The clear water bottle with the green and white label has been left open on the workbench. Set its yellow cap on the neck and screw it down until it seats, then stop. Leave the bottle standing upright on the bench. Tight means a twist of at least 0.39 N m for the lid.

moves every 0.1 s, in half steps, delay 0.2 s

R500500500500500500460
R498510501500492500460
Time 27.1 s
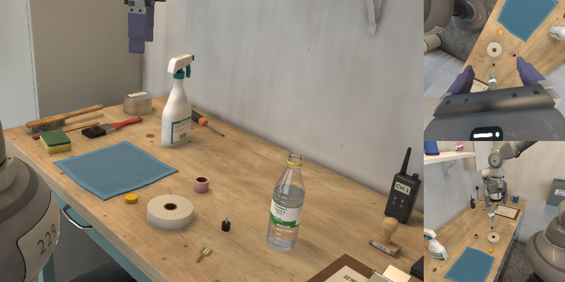C525 R469552473500600500504500600094e421453416

R496528505500482500460
R494552509500468500500
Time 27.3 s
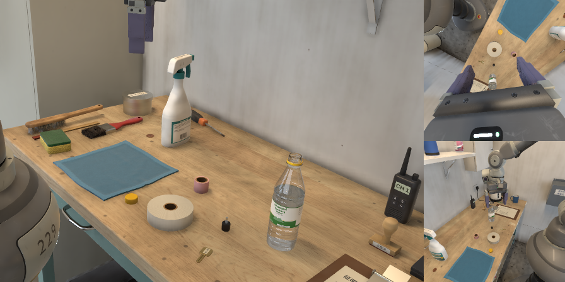C525 R469552473500600500502500600094e422453416

R493572515500454500460
R490586517500444500481
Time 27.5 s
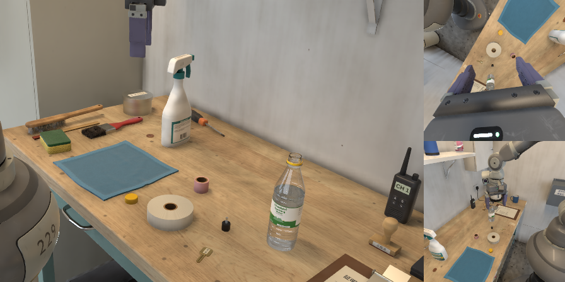C525 R469555473500600500496500600080e422453416

R489594518500440500500
R489598518502438499500
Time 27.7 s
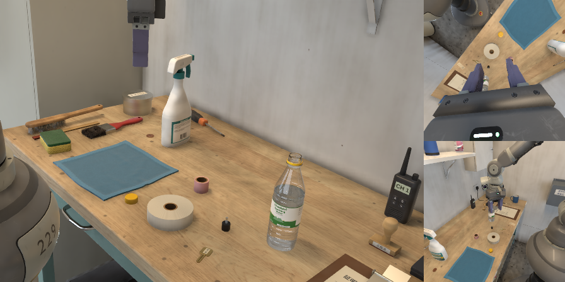C525 R468564475500600500476500597050e427455421

R490600517503436500500
R489600515501436502500
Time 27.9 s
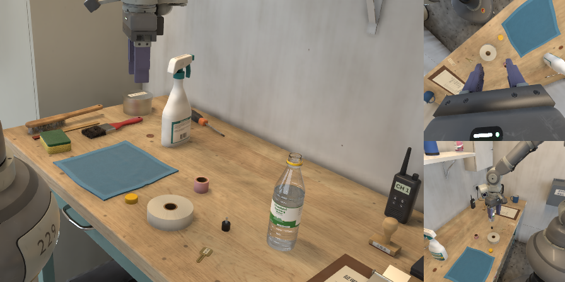C525 R467574477500600499457501590050e432457426

R489600515500436500500
R490598517502436499500
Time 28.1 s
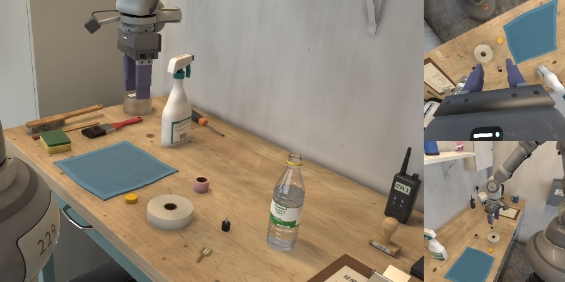C525 R466583478500600500440500580050e437460431

R491600514502436499500
R492600513503436500500
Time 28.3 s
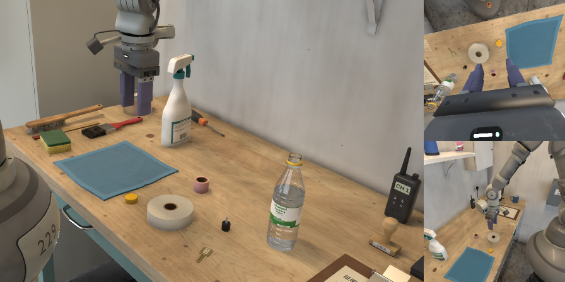C525 R465590479500600499428501569050e440462434

R493600510501436502500
R493600510500436500500
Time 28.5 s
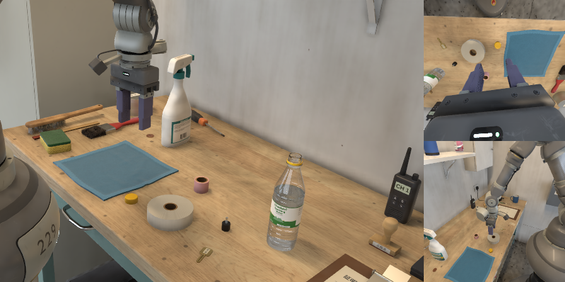C525 R465599481500600500415500553050e445467440

R494600509502436499500
R494594509502440499500
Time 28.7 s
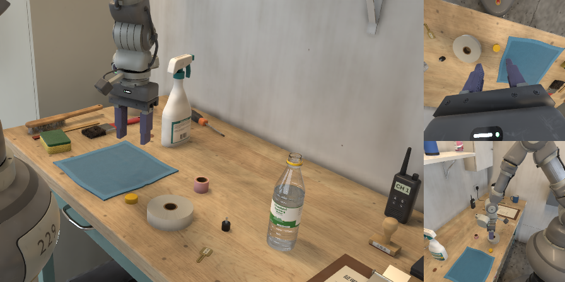C525 R464611482500600500404500529050e452476448

R496584505500446500500
R497570502500456500500
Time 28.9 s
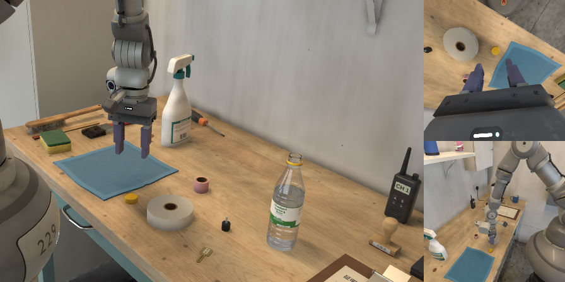C525 R463621483500600500400500510050e455483454

R498554501500466500500
R498538501502476499500
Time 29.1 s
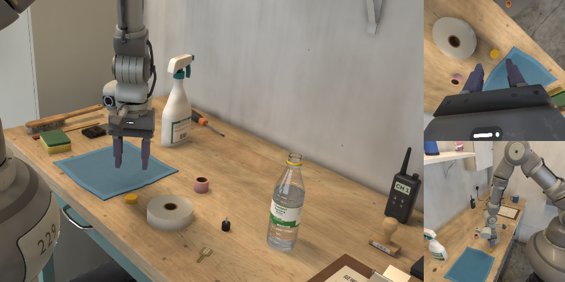C525 R463628483500600500400500494050e457488458

R500524500502486499500
R502512499500492500500
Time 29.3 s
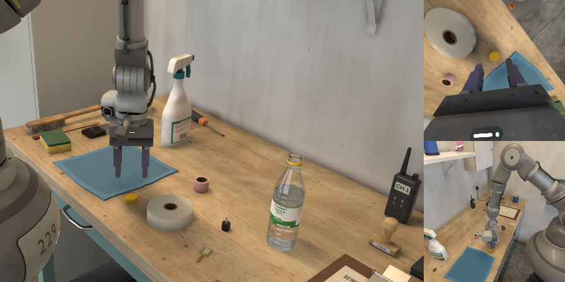C525 R463631483500600500401500487050e458490460

hold
hold
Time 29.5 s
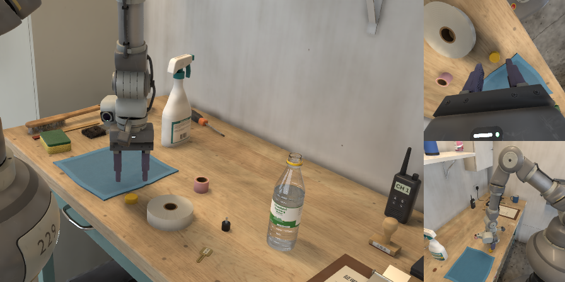C525 R463633483500600500402500482050e458493462

hold
hold
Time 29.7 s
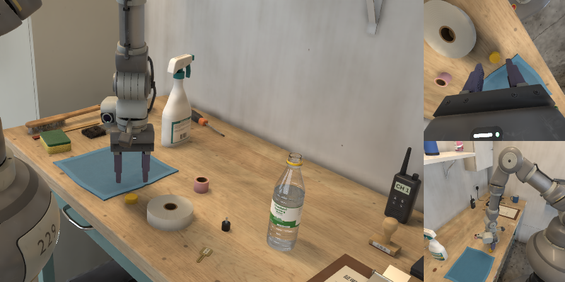C525 R463633483500600500402500482050e458493462

hold
hold
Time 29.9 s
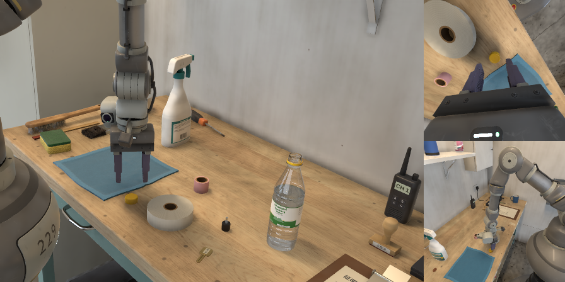C525 R463633483500600500402500482050e458493462

R498518501
R498538501
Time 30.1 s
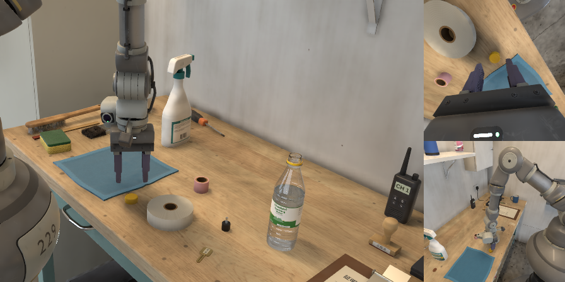C525 R463633483500600500402500482050e458493462

R498552501
R500552500
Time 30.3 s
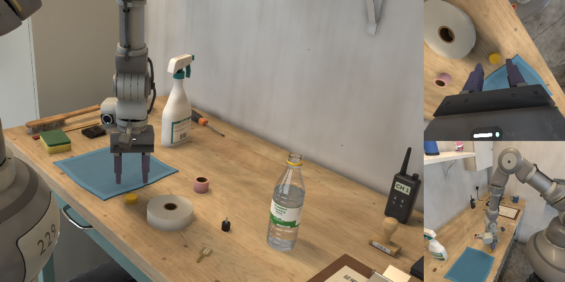C525 R463636483500600500402500482050e458496464

R499544498
R499534498
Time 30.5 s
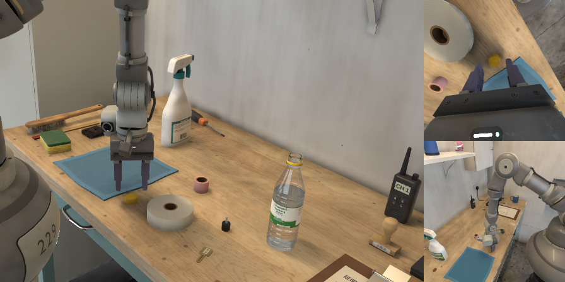C525 R463640484500600500402500482050e458498465

R500522500502500499500
R500514500
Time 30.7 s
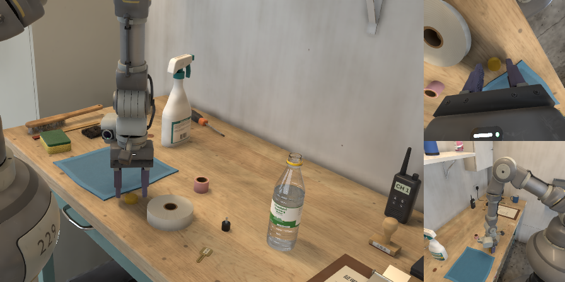C525 R463645483500600500402500482050e458503469

R500506500
hold
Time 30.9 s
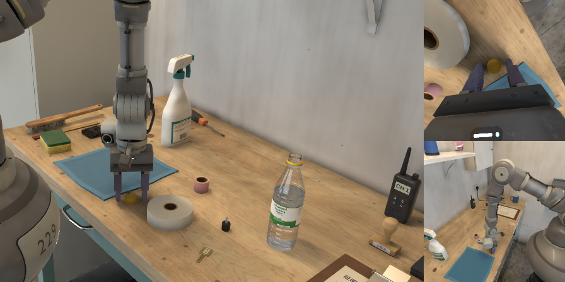C525 R463647483500600500402500482050e458505470

hold
R500500500500500500460
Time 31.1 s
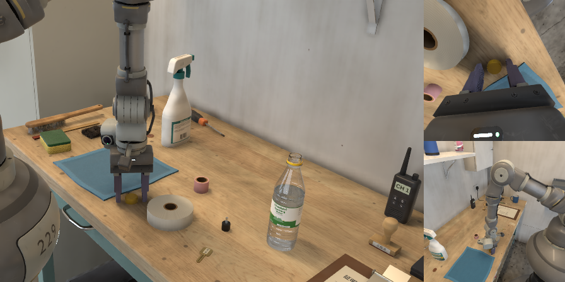C525 R463647483500600500402500482050e458505470

R500500500500500500460
R500500500500500500460
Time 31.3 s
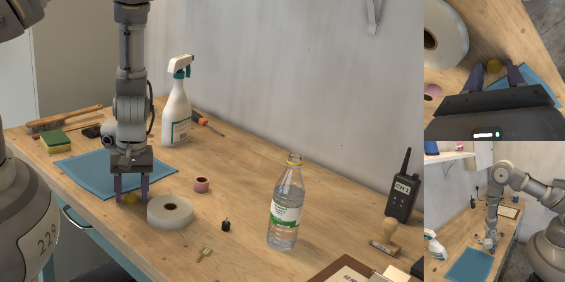C525 R463647483500600500402500482050e458505470

R499500498500500500460
R499500498500500500490
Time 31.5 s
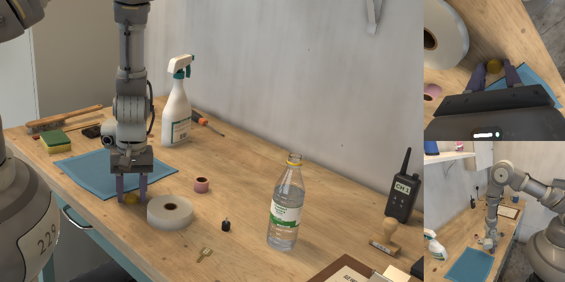C525 R463647484500600500402500482032e458505470

R499500498500500500490
R500500500500500500490
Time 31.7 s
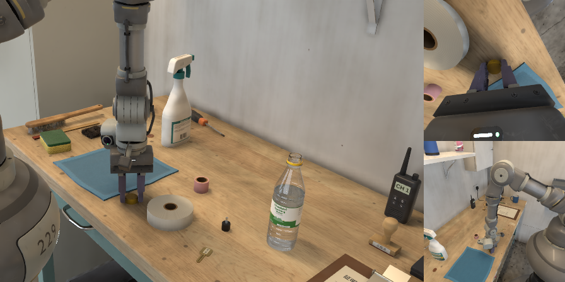C525 R463647483500600500402500482030e458505470

hold
hold
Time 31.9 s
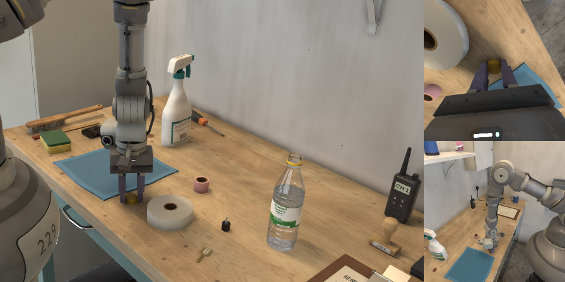C525 R463647483500600500402500482030e458505470

hold
hold
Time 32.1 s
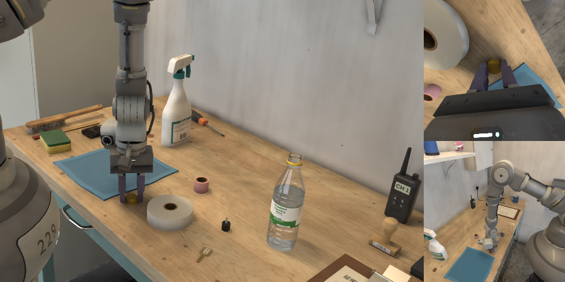C525 R463647483500600500402500482030e458505470

R500482500
R503460498500498500500
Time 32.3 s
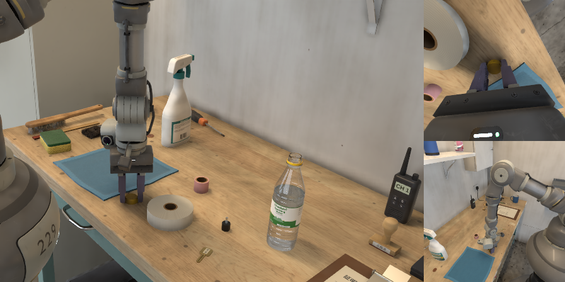C525 R463647483500600500402500482030e458505470

R511432495500486500500
R521414492500474500500
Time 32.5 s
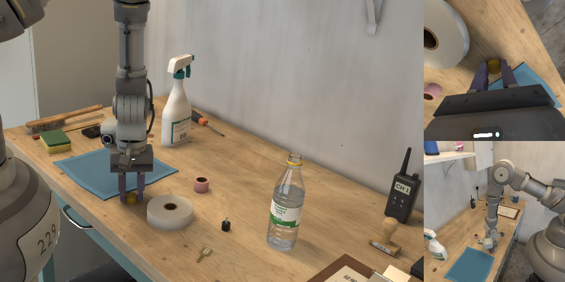C525 R463644483500600500402500481030e458502469

R535400487500464500500
R549396482498460501500
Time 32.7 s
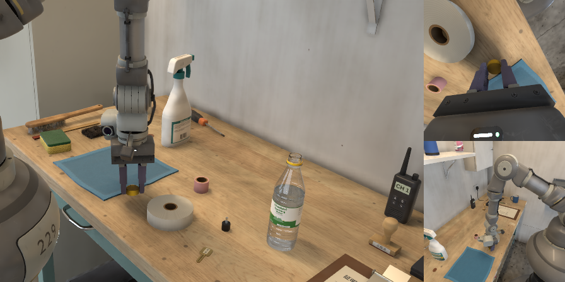C525 R464639483500600500403500477030e458499466

R563396474498456501500
R573402471498456501500
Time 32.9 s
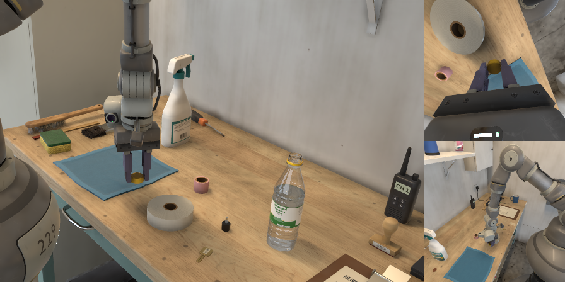C525 R467629482501600501406501465030e461492459

R581410468500456500500
R585416467500456500500
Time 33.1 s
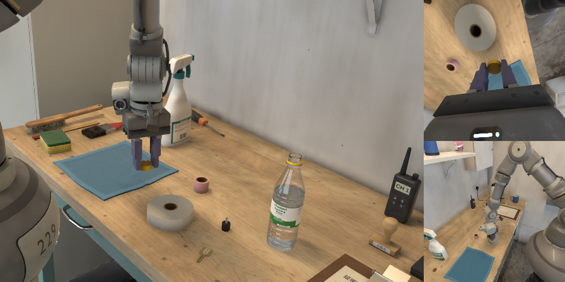C525 R475618479500600500414500450030e467484441

R591422465500456500500
R597428463498456501500
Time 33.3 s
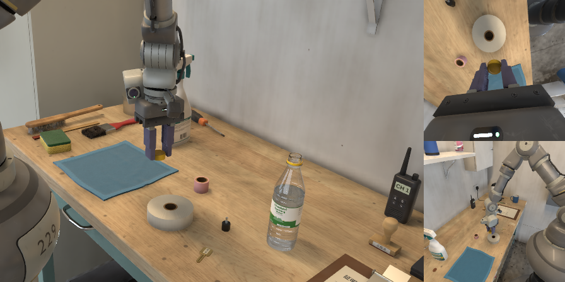C525 R482610476501600500422501438030e470480431

R600436461498456501500
R602442460500456500500
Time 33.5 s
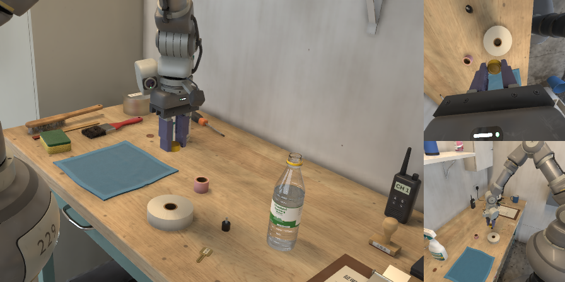C525 R491603473500600500431500428030e472479422

R606448459500456500500
R608452458500456500500
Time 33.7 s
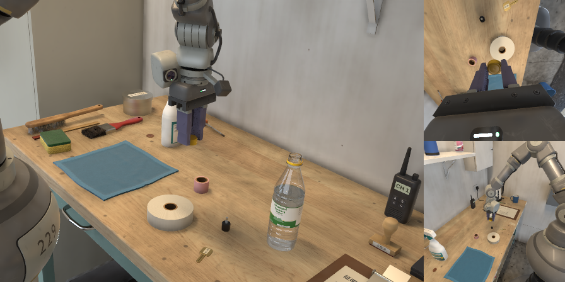C525 R500598469500600500442500419030e475480414

R612460457500456500500
R614466456500456500500
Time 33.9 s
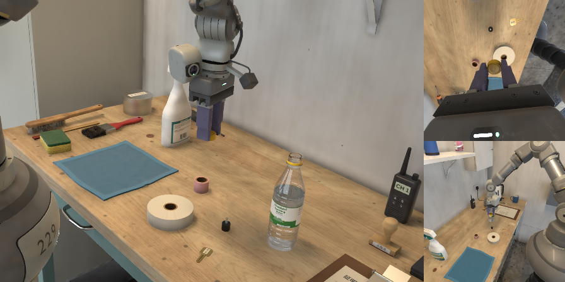C525 R510593465500600500454500411030e477481409

R616474455500456500500
R614482456499456498500
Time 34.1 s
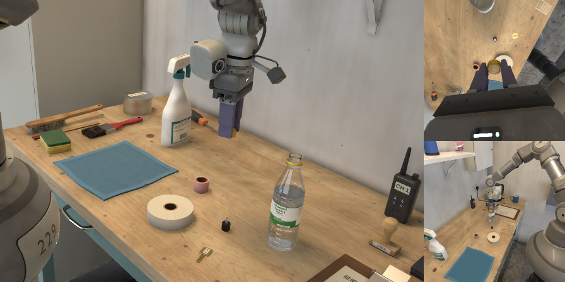C525 R521590462499600500467500406030e480485404

R606490459500460497500
R593496464500464497500
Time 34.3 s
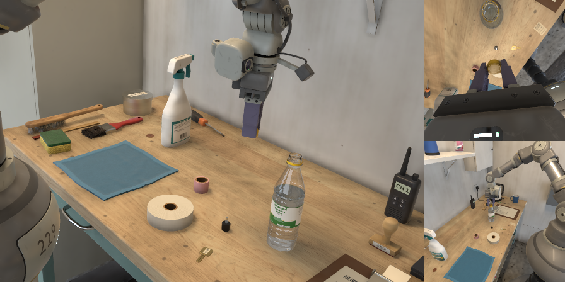C525 R531588457499600500481500402030e483489401

R575500470500472497500
R556502479499478498500
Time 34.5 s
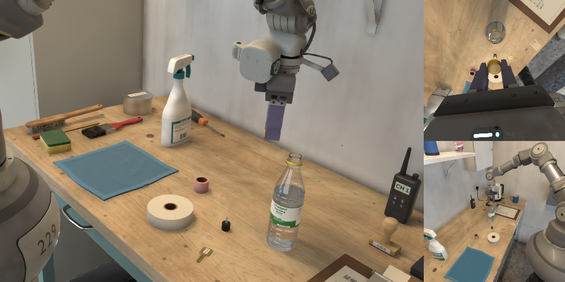C525 R540587454499600500493500400030e486494399

R537502486499486498500
R522502493499492498500
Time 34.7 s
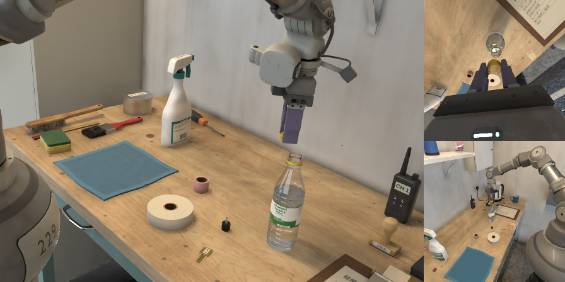C525 R545587452499600500499500400030e487496398

hold
R504500499500498500500
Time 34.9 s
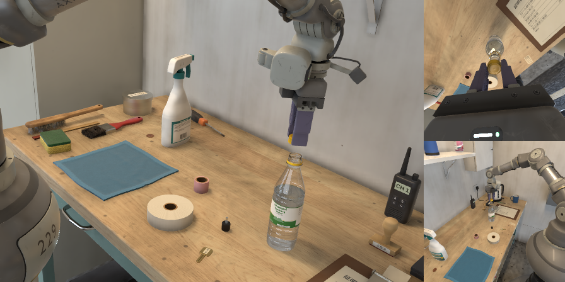C525 R548587451500600500503500400030e489498398

hold
hold
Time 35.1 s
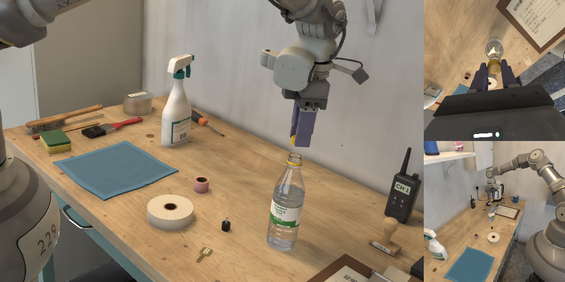C525 R549587451500600500504500400030e489499399

hold
hold
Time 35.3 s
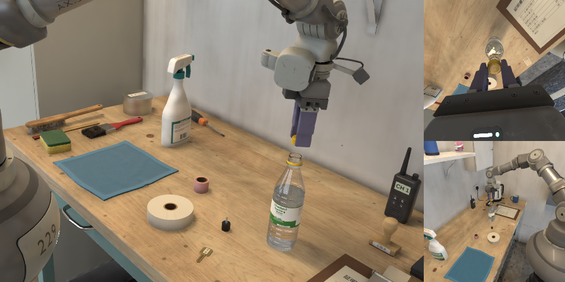C525 R549587451500600500504500400030e490499399

hold
R496512501
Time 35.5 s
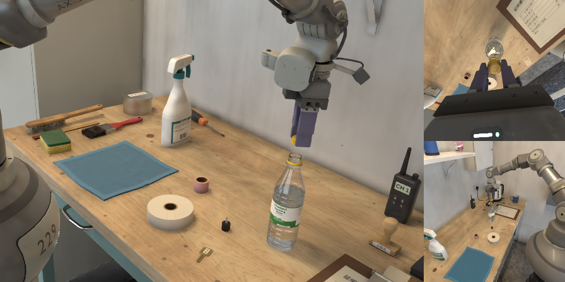C525 R549587451500600500504500400030e490499399

R493524500
R493530500
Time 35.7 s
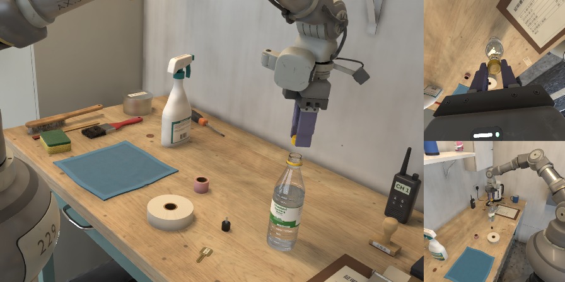C525 R549588451500600500504500400030e490499399

R496526498
R499520498
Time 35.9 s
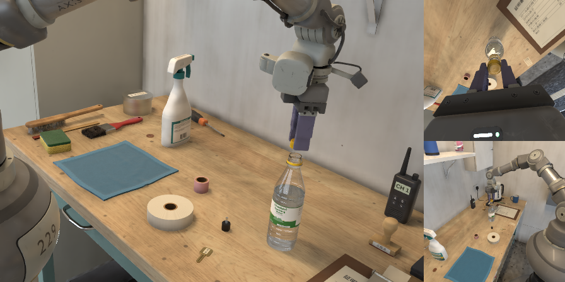C525 R548590451500600500504500400030e490500399

R500516500
R500512500
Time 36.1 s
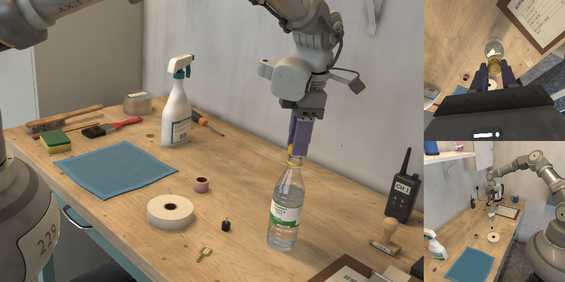C525 R548593451500600500504500400030e491501399

R500508500
hold
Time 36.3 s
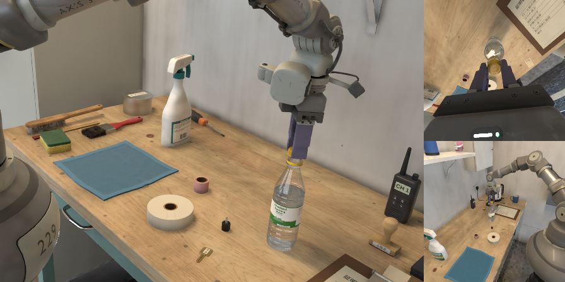C525 R548594451500600500504500400030e491501399

hold
R498500501
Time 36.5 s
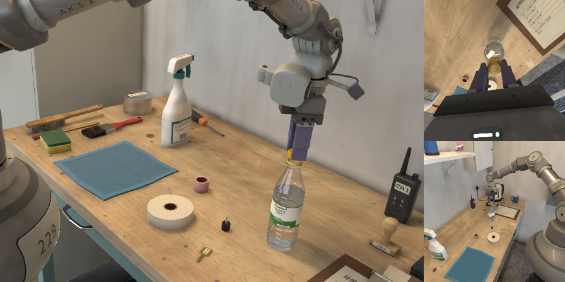C525 R548595451500600500504500400030e491502399

hold
hold
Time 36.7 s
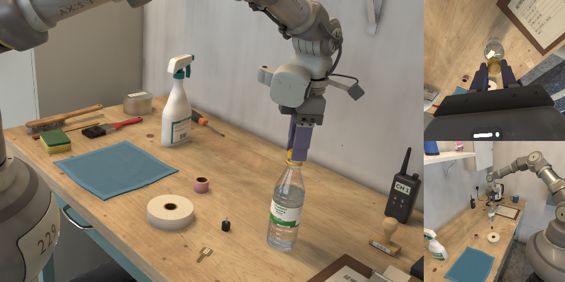C525 R548595451500600500504500400030e491502399

R500504500
R500508500500504500500
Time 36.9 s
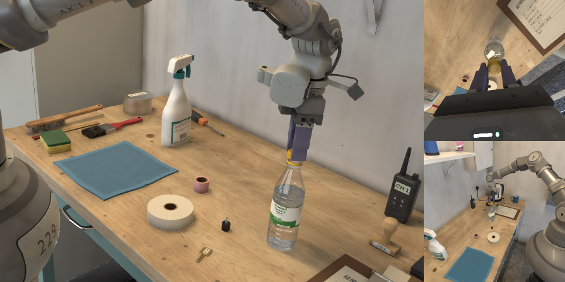C525 R548595451500600500504500400030e491502399

R500508500500522500500
R500508500500546500500
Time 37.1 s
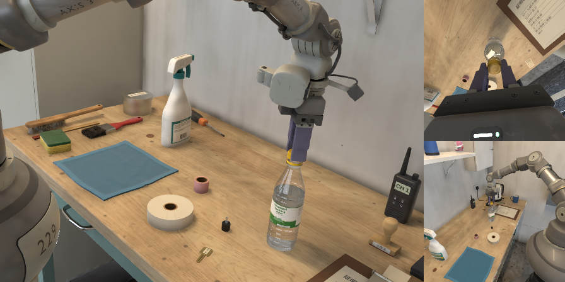C525 R548595451500600500504500400030e491502399

R500508500500572500500
R500510500500592500500
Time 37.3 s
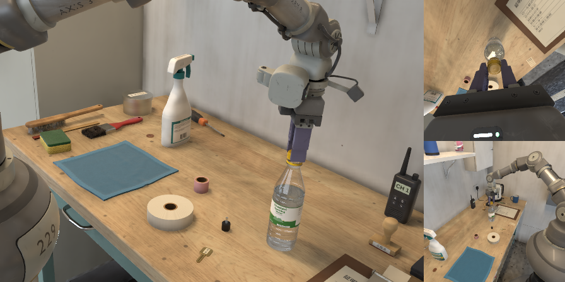C525 R548595451500600500496500400030e491502399

R500512500500608500500e494490519
R500512500500618500500
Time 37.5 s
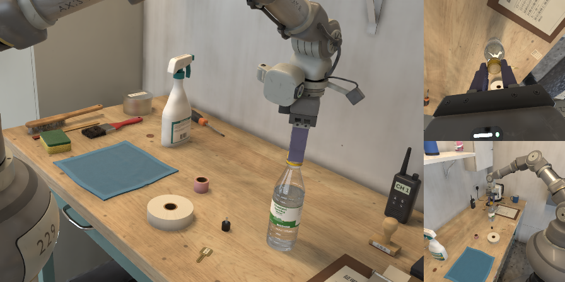C525 R548595451500600500465500406030e490500402

R500514500500622500500
R501514502500624500500
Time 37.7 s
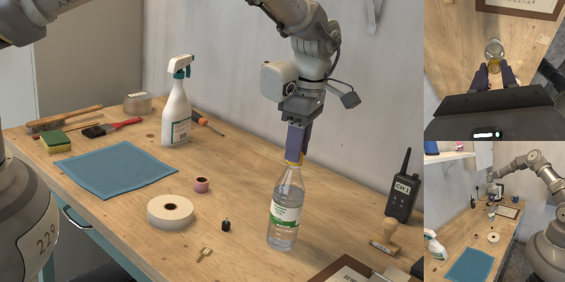C525 R548596451500600500441500419030e490500402

R501514502500624500500
R501516502500624500500
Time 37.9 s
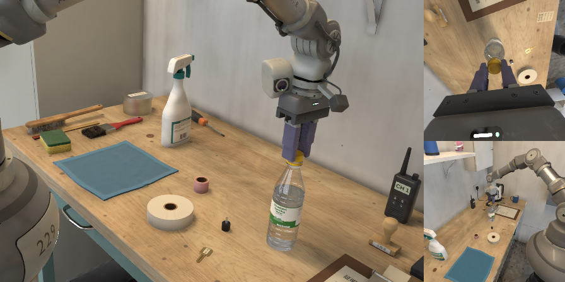C525 R548596451500600500410500456030e488497406

R500516500500624500500
R500516500500624500500
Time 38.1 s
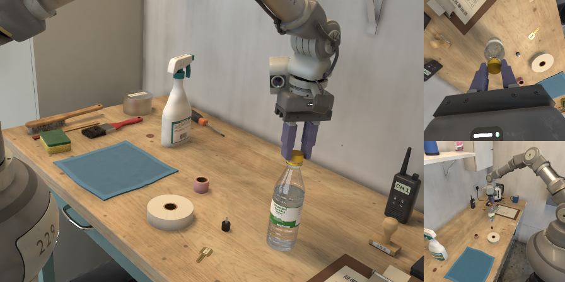C525 R548596451500600500400500494030e487496409

R501516502500624500500
R501516502500624500500
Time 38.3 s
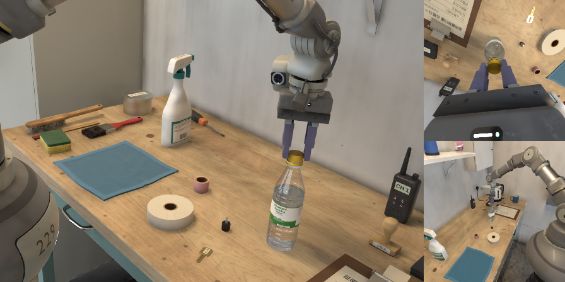C525 R548596451500600500405500532030e486495412

R500516500500624500500
R500516500500624500500
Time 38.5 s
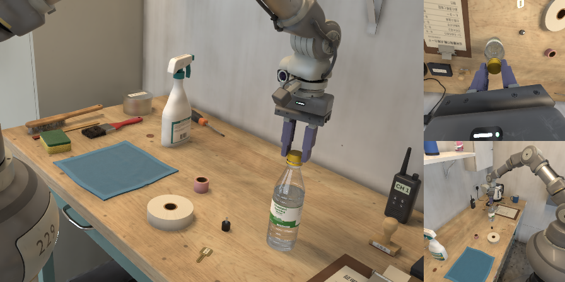C525 R548596451500600500419500558030e486494414

R502516499500624500500
R503516500500626500500
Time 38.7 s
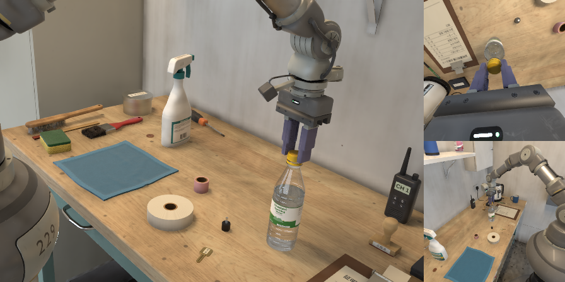C525 R548596451500600500456500590030e484493419

R502514499500626500500
R500514500500624500500
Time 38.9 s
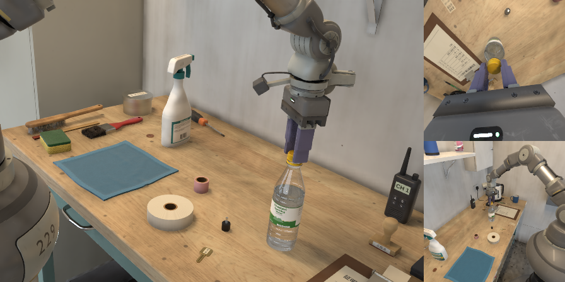C525 R548596451500600500494500600030e483492422

R500512500500614500500e493500528
R500508500500604500500e493502525
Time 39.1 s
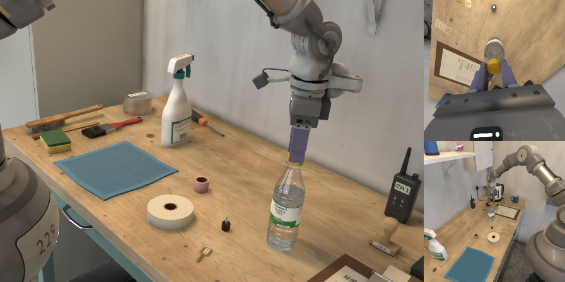C525 R548596451500600500533500595030e482492425

R502506499500588500500e494502522
R502504499500572500510
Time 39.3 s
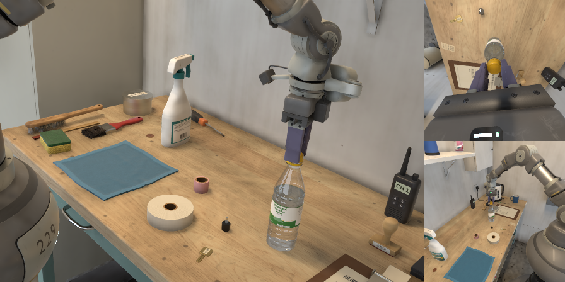C525 R548596451500600500562500578030e481492428

R500504500499544498509
hold
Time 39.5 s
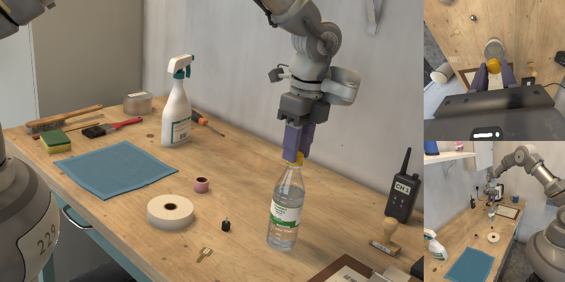C525 R548596451500600500576500565030e481492429

R500504500500506500500
hold
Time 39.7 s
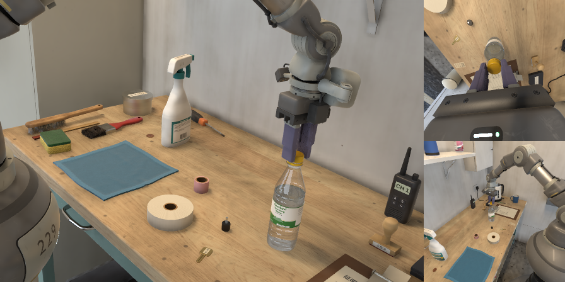C525 R548596451500600500584500554030e480492430

hold
R499496498
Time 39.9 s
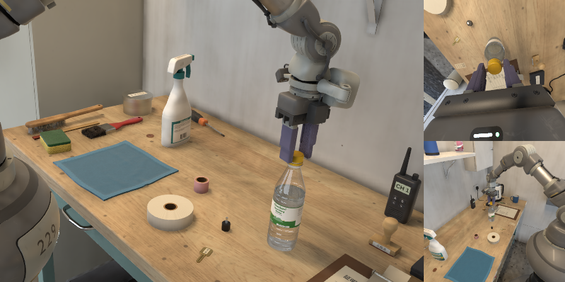C525 R548597451500600500584500554039e480492430

R499488498
R500478500
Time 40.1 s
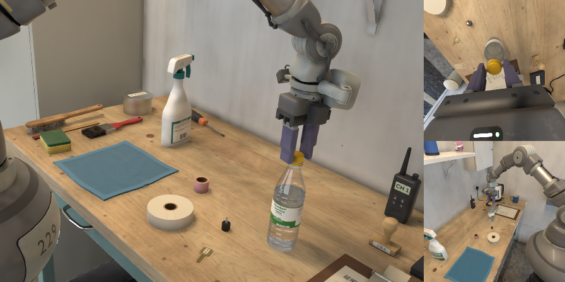C525 R548597451500600500584500554039e480492430

R500478500
R498482501500500500479
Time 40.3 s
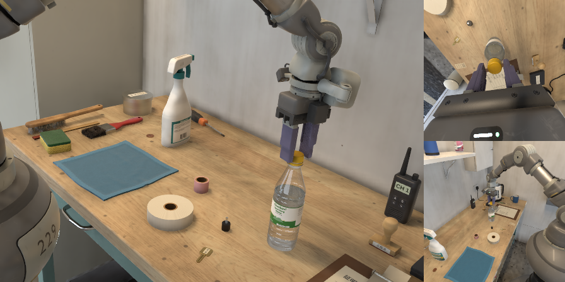C525 R548596451500600500584500554039e480492430

hold
hold
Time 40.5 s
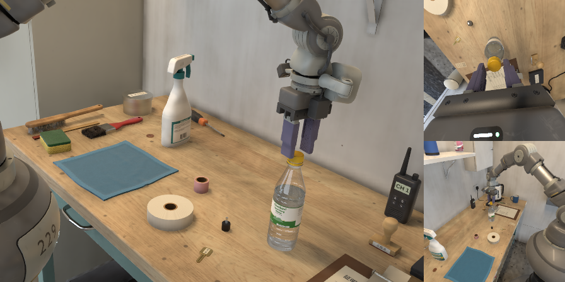C525 R548593451500600500584500554039e479490430

hold
hold
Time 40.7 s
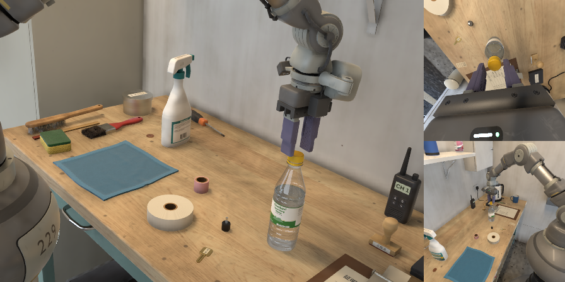C525 R548593451500600500584500554029e479490430

hold
hold
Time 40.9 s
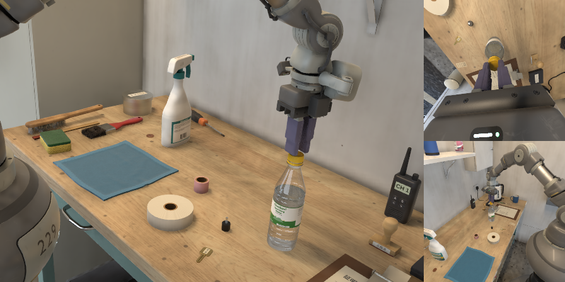C525 R548593451500600500584500554018e479490430

R500506500
R500514500
R500520500
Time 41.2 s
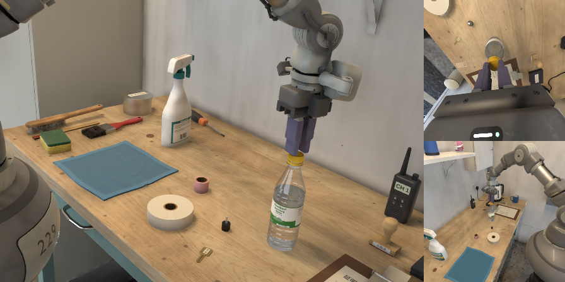C525 R548593451500600500584500554018e479490430

R499522498498500501500
R499530498500504503500
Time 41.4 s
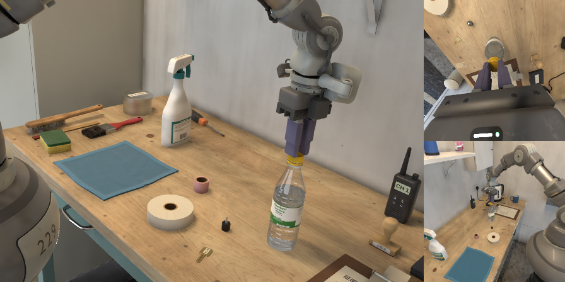C525 R548594451500600500584500554018e479491430

R499536498500510503500
R499540498500522503500
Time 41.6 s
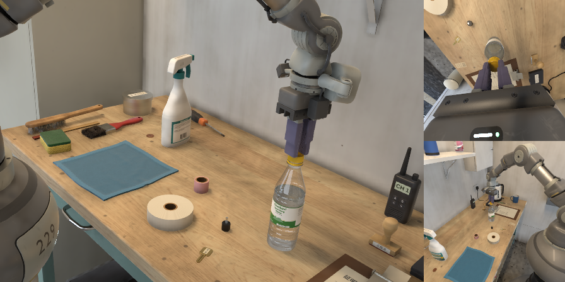C525 R548594451500600500585500553018e480491430

R499544498498532504500
R497546500498540504500
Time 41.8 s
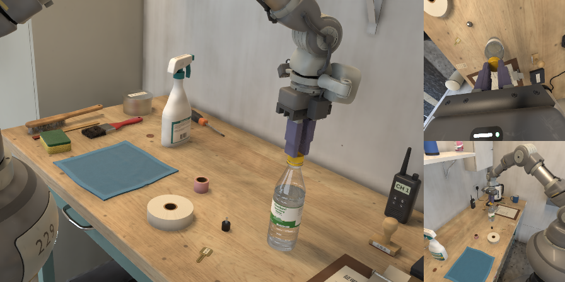C525 R548594451500600500587499548018e480491431

R497546500498546504500
R499548498498548504500
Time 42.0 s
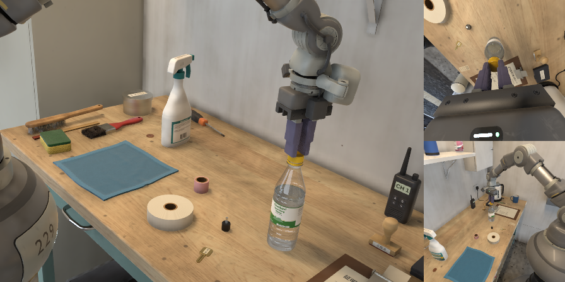C525 R548594451500600500591500541018e480492431

R499546498498548504500
R499546498498542504500
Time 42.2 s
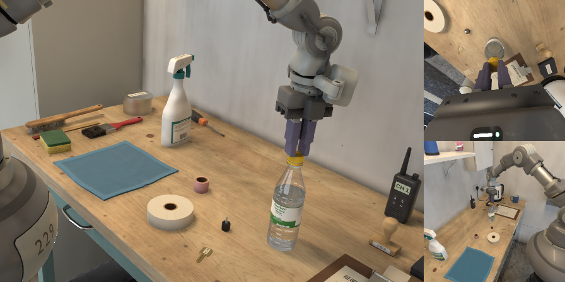C525 R548594451500600500596500527018e479492432

R499546498498538504500
R497546500498532504500
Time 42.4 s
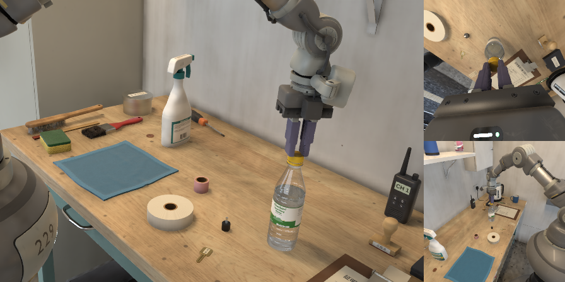C525 R548594451500600500599500511018e479492434

R497546500498526504500
R497546500498518504500
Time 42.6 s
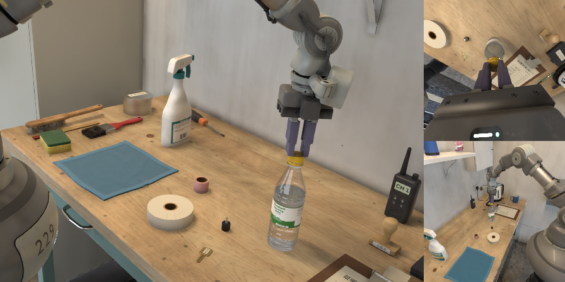C525 R548594451500600500600500501018e478492435

hold
hold
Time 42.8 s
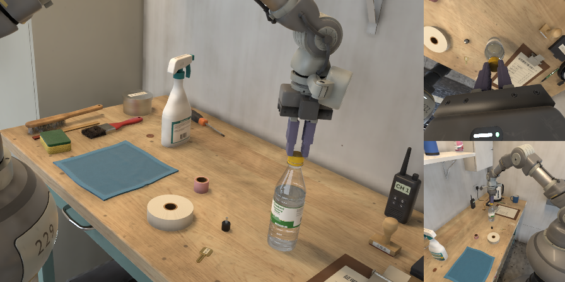C525 R548594451500600500600500496018e478493435

hold
R497548500500510503500
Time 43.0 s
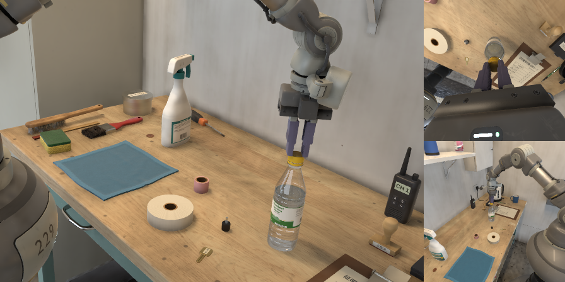C525 R548594451500600500600500495018e478493436

R497550500500518503500
R497550500498528504500
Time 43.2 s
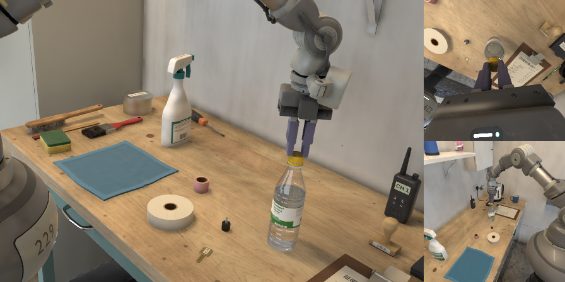C525 R548594451500600500600500494018e478493436

R497550500498532504500
R498550501498530504500
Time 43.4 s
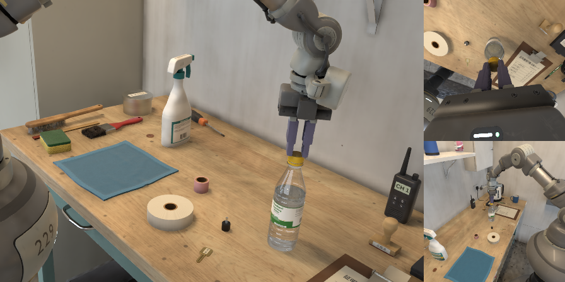C525 R548594451501600500599499489018e478493436

R507504502500496500500
hold
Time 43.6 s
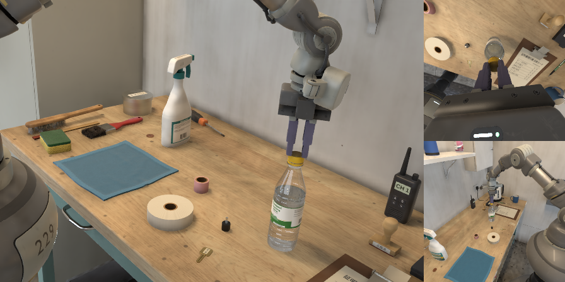C525 R548594451500600500598500480018e478493437

hold
hold
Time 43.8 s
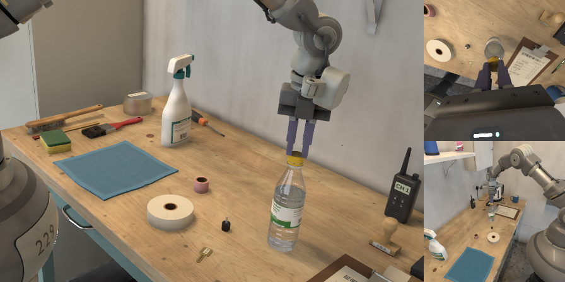C525 R549594451500600500599500483019e477492437

hold
hold
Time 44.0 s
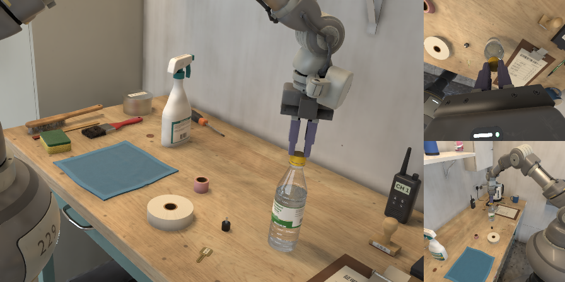C525 R549594451500600500599500484019e478493437

hold
hold
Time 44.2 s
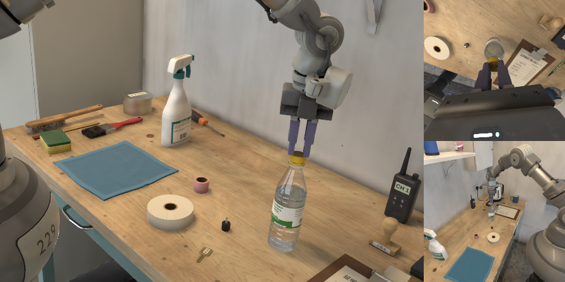C525 R549594451500600500599500484019e478493437

R500504500
R500500500
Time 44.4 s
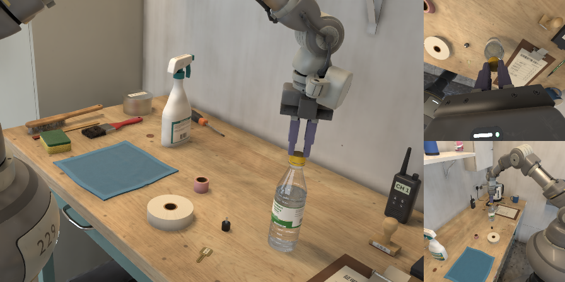C525 R549594451500600500599500484019e478493436

R500484500
R498464501500500500540
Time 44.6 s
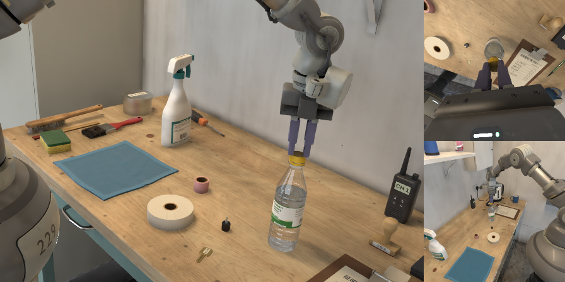C525 R549594451500600500599500484019e478492436

R489440498500500500540
R478428494500500500540
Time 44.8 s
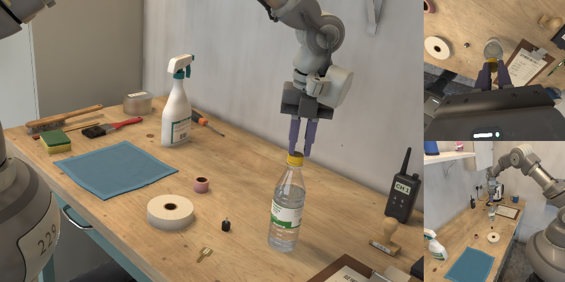C525 R549591451500600500599500484018e477491436

R459428485500500500540
R446438480500500500526
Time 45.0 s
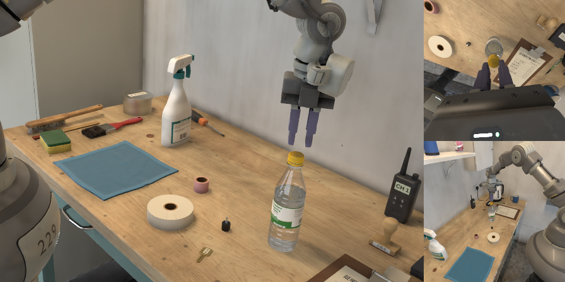C525 R548585450500600500599500484044e474487435

R436452477
R437464479
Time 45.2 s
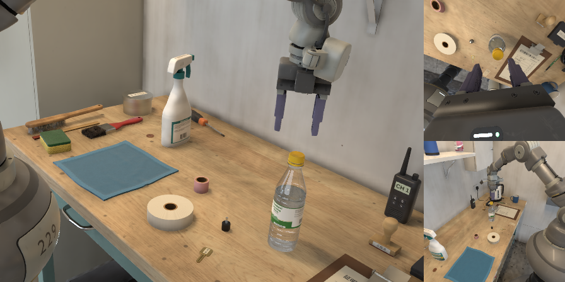C525 R543579449500600500599500484066e469481434

R451478484
R466488488
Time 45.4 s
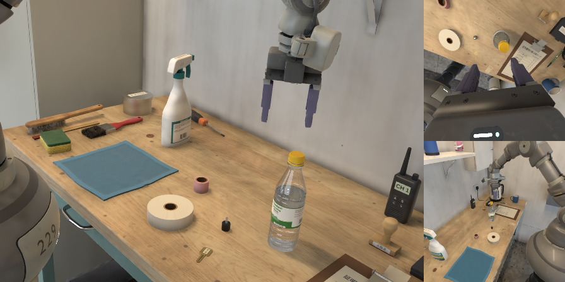C525 R537575447501600500599499484070e464476432

R481496494
hold
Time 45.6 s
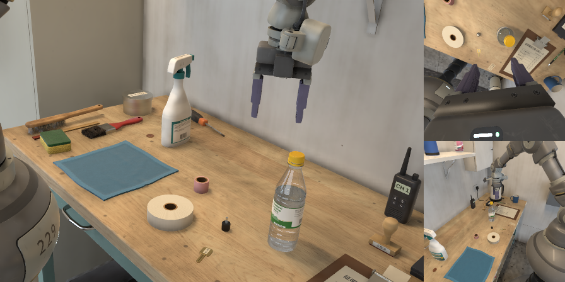C525 R534574445501600500599499484070e461473431

hold
hold
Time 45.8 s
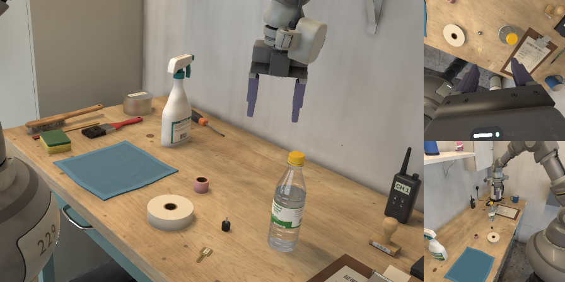C525 R533574445500600500599500484070e461473431

hold
hold
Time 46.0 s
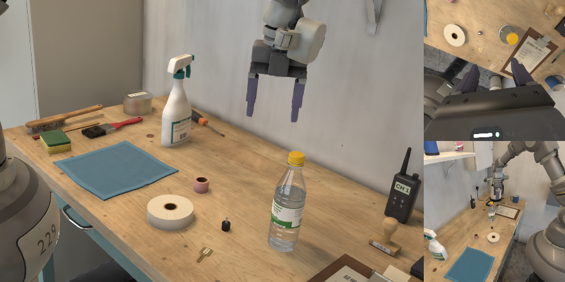C525 R533574445500600500599500484070e461472431

hold
hold
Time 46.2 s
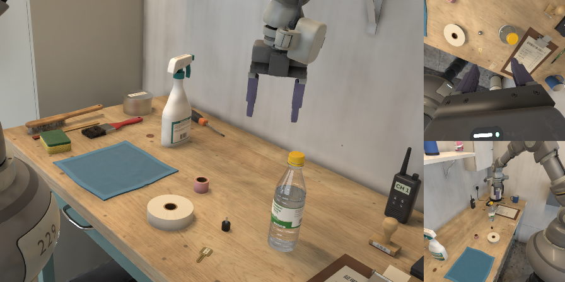C525 R533574445500600500599500484070e461473431

hold
hold
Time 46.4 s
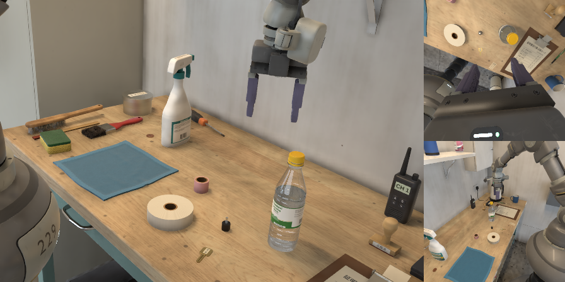C525 R533574445500600500599500484070e461473431

hold
hold
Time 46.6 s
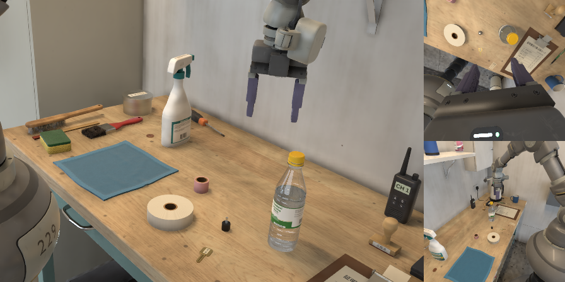C525 R533574445500600500599500484070e461473431

done
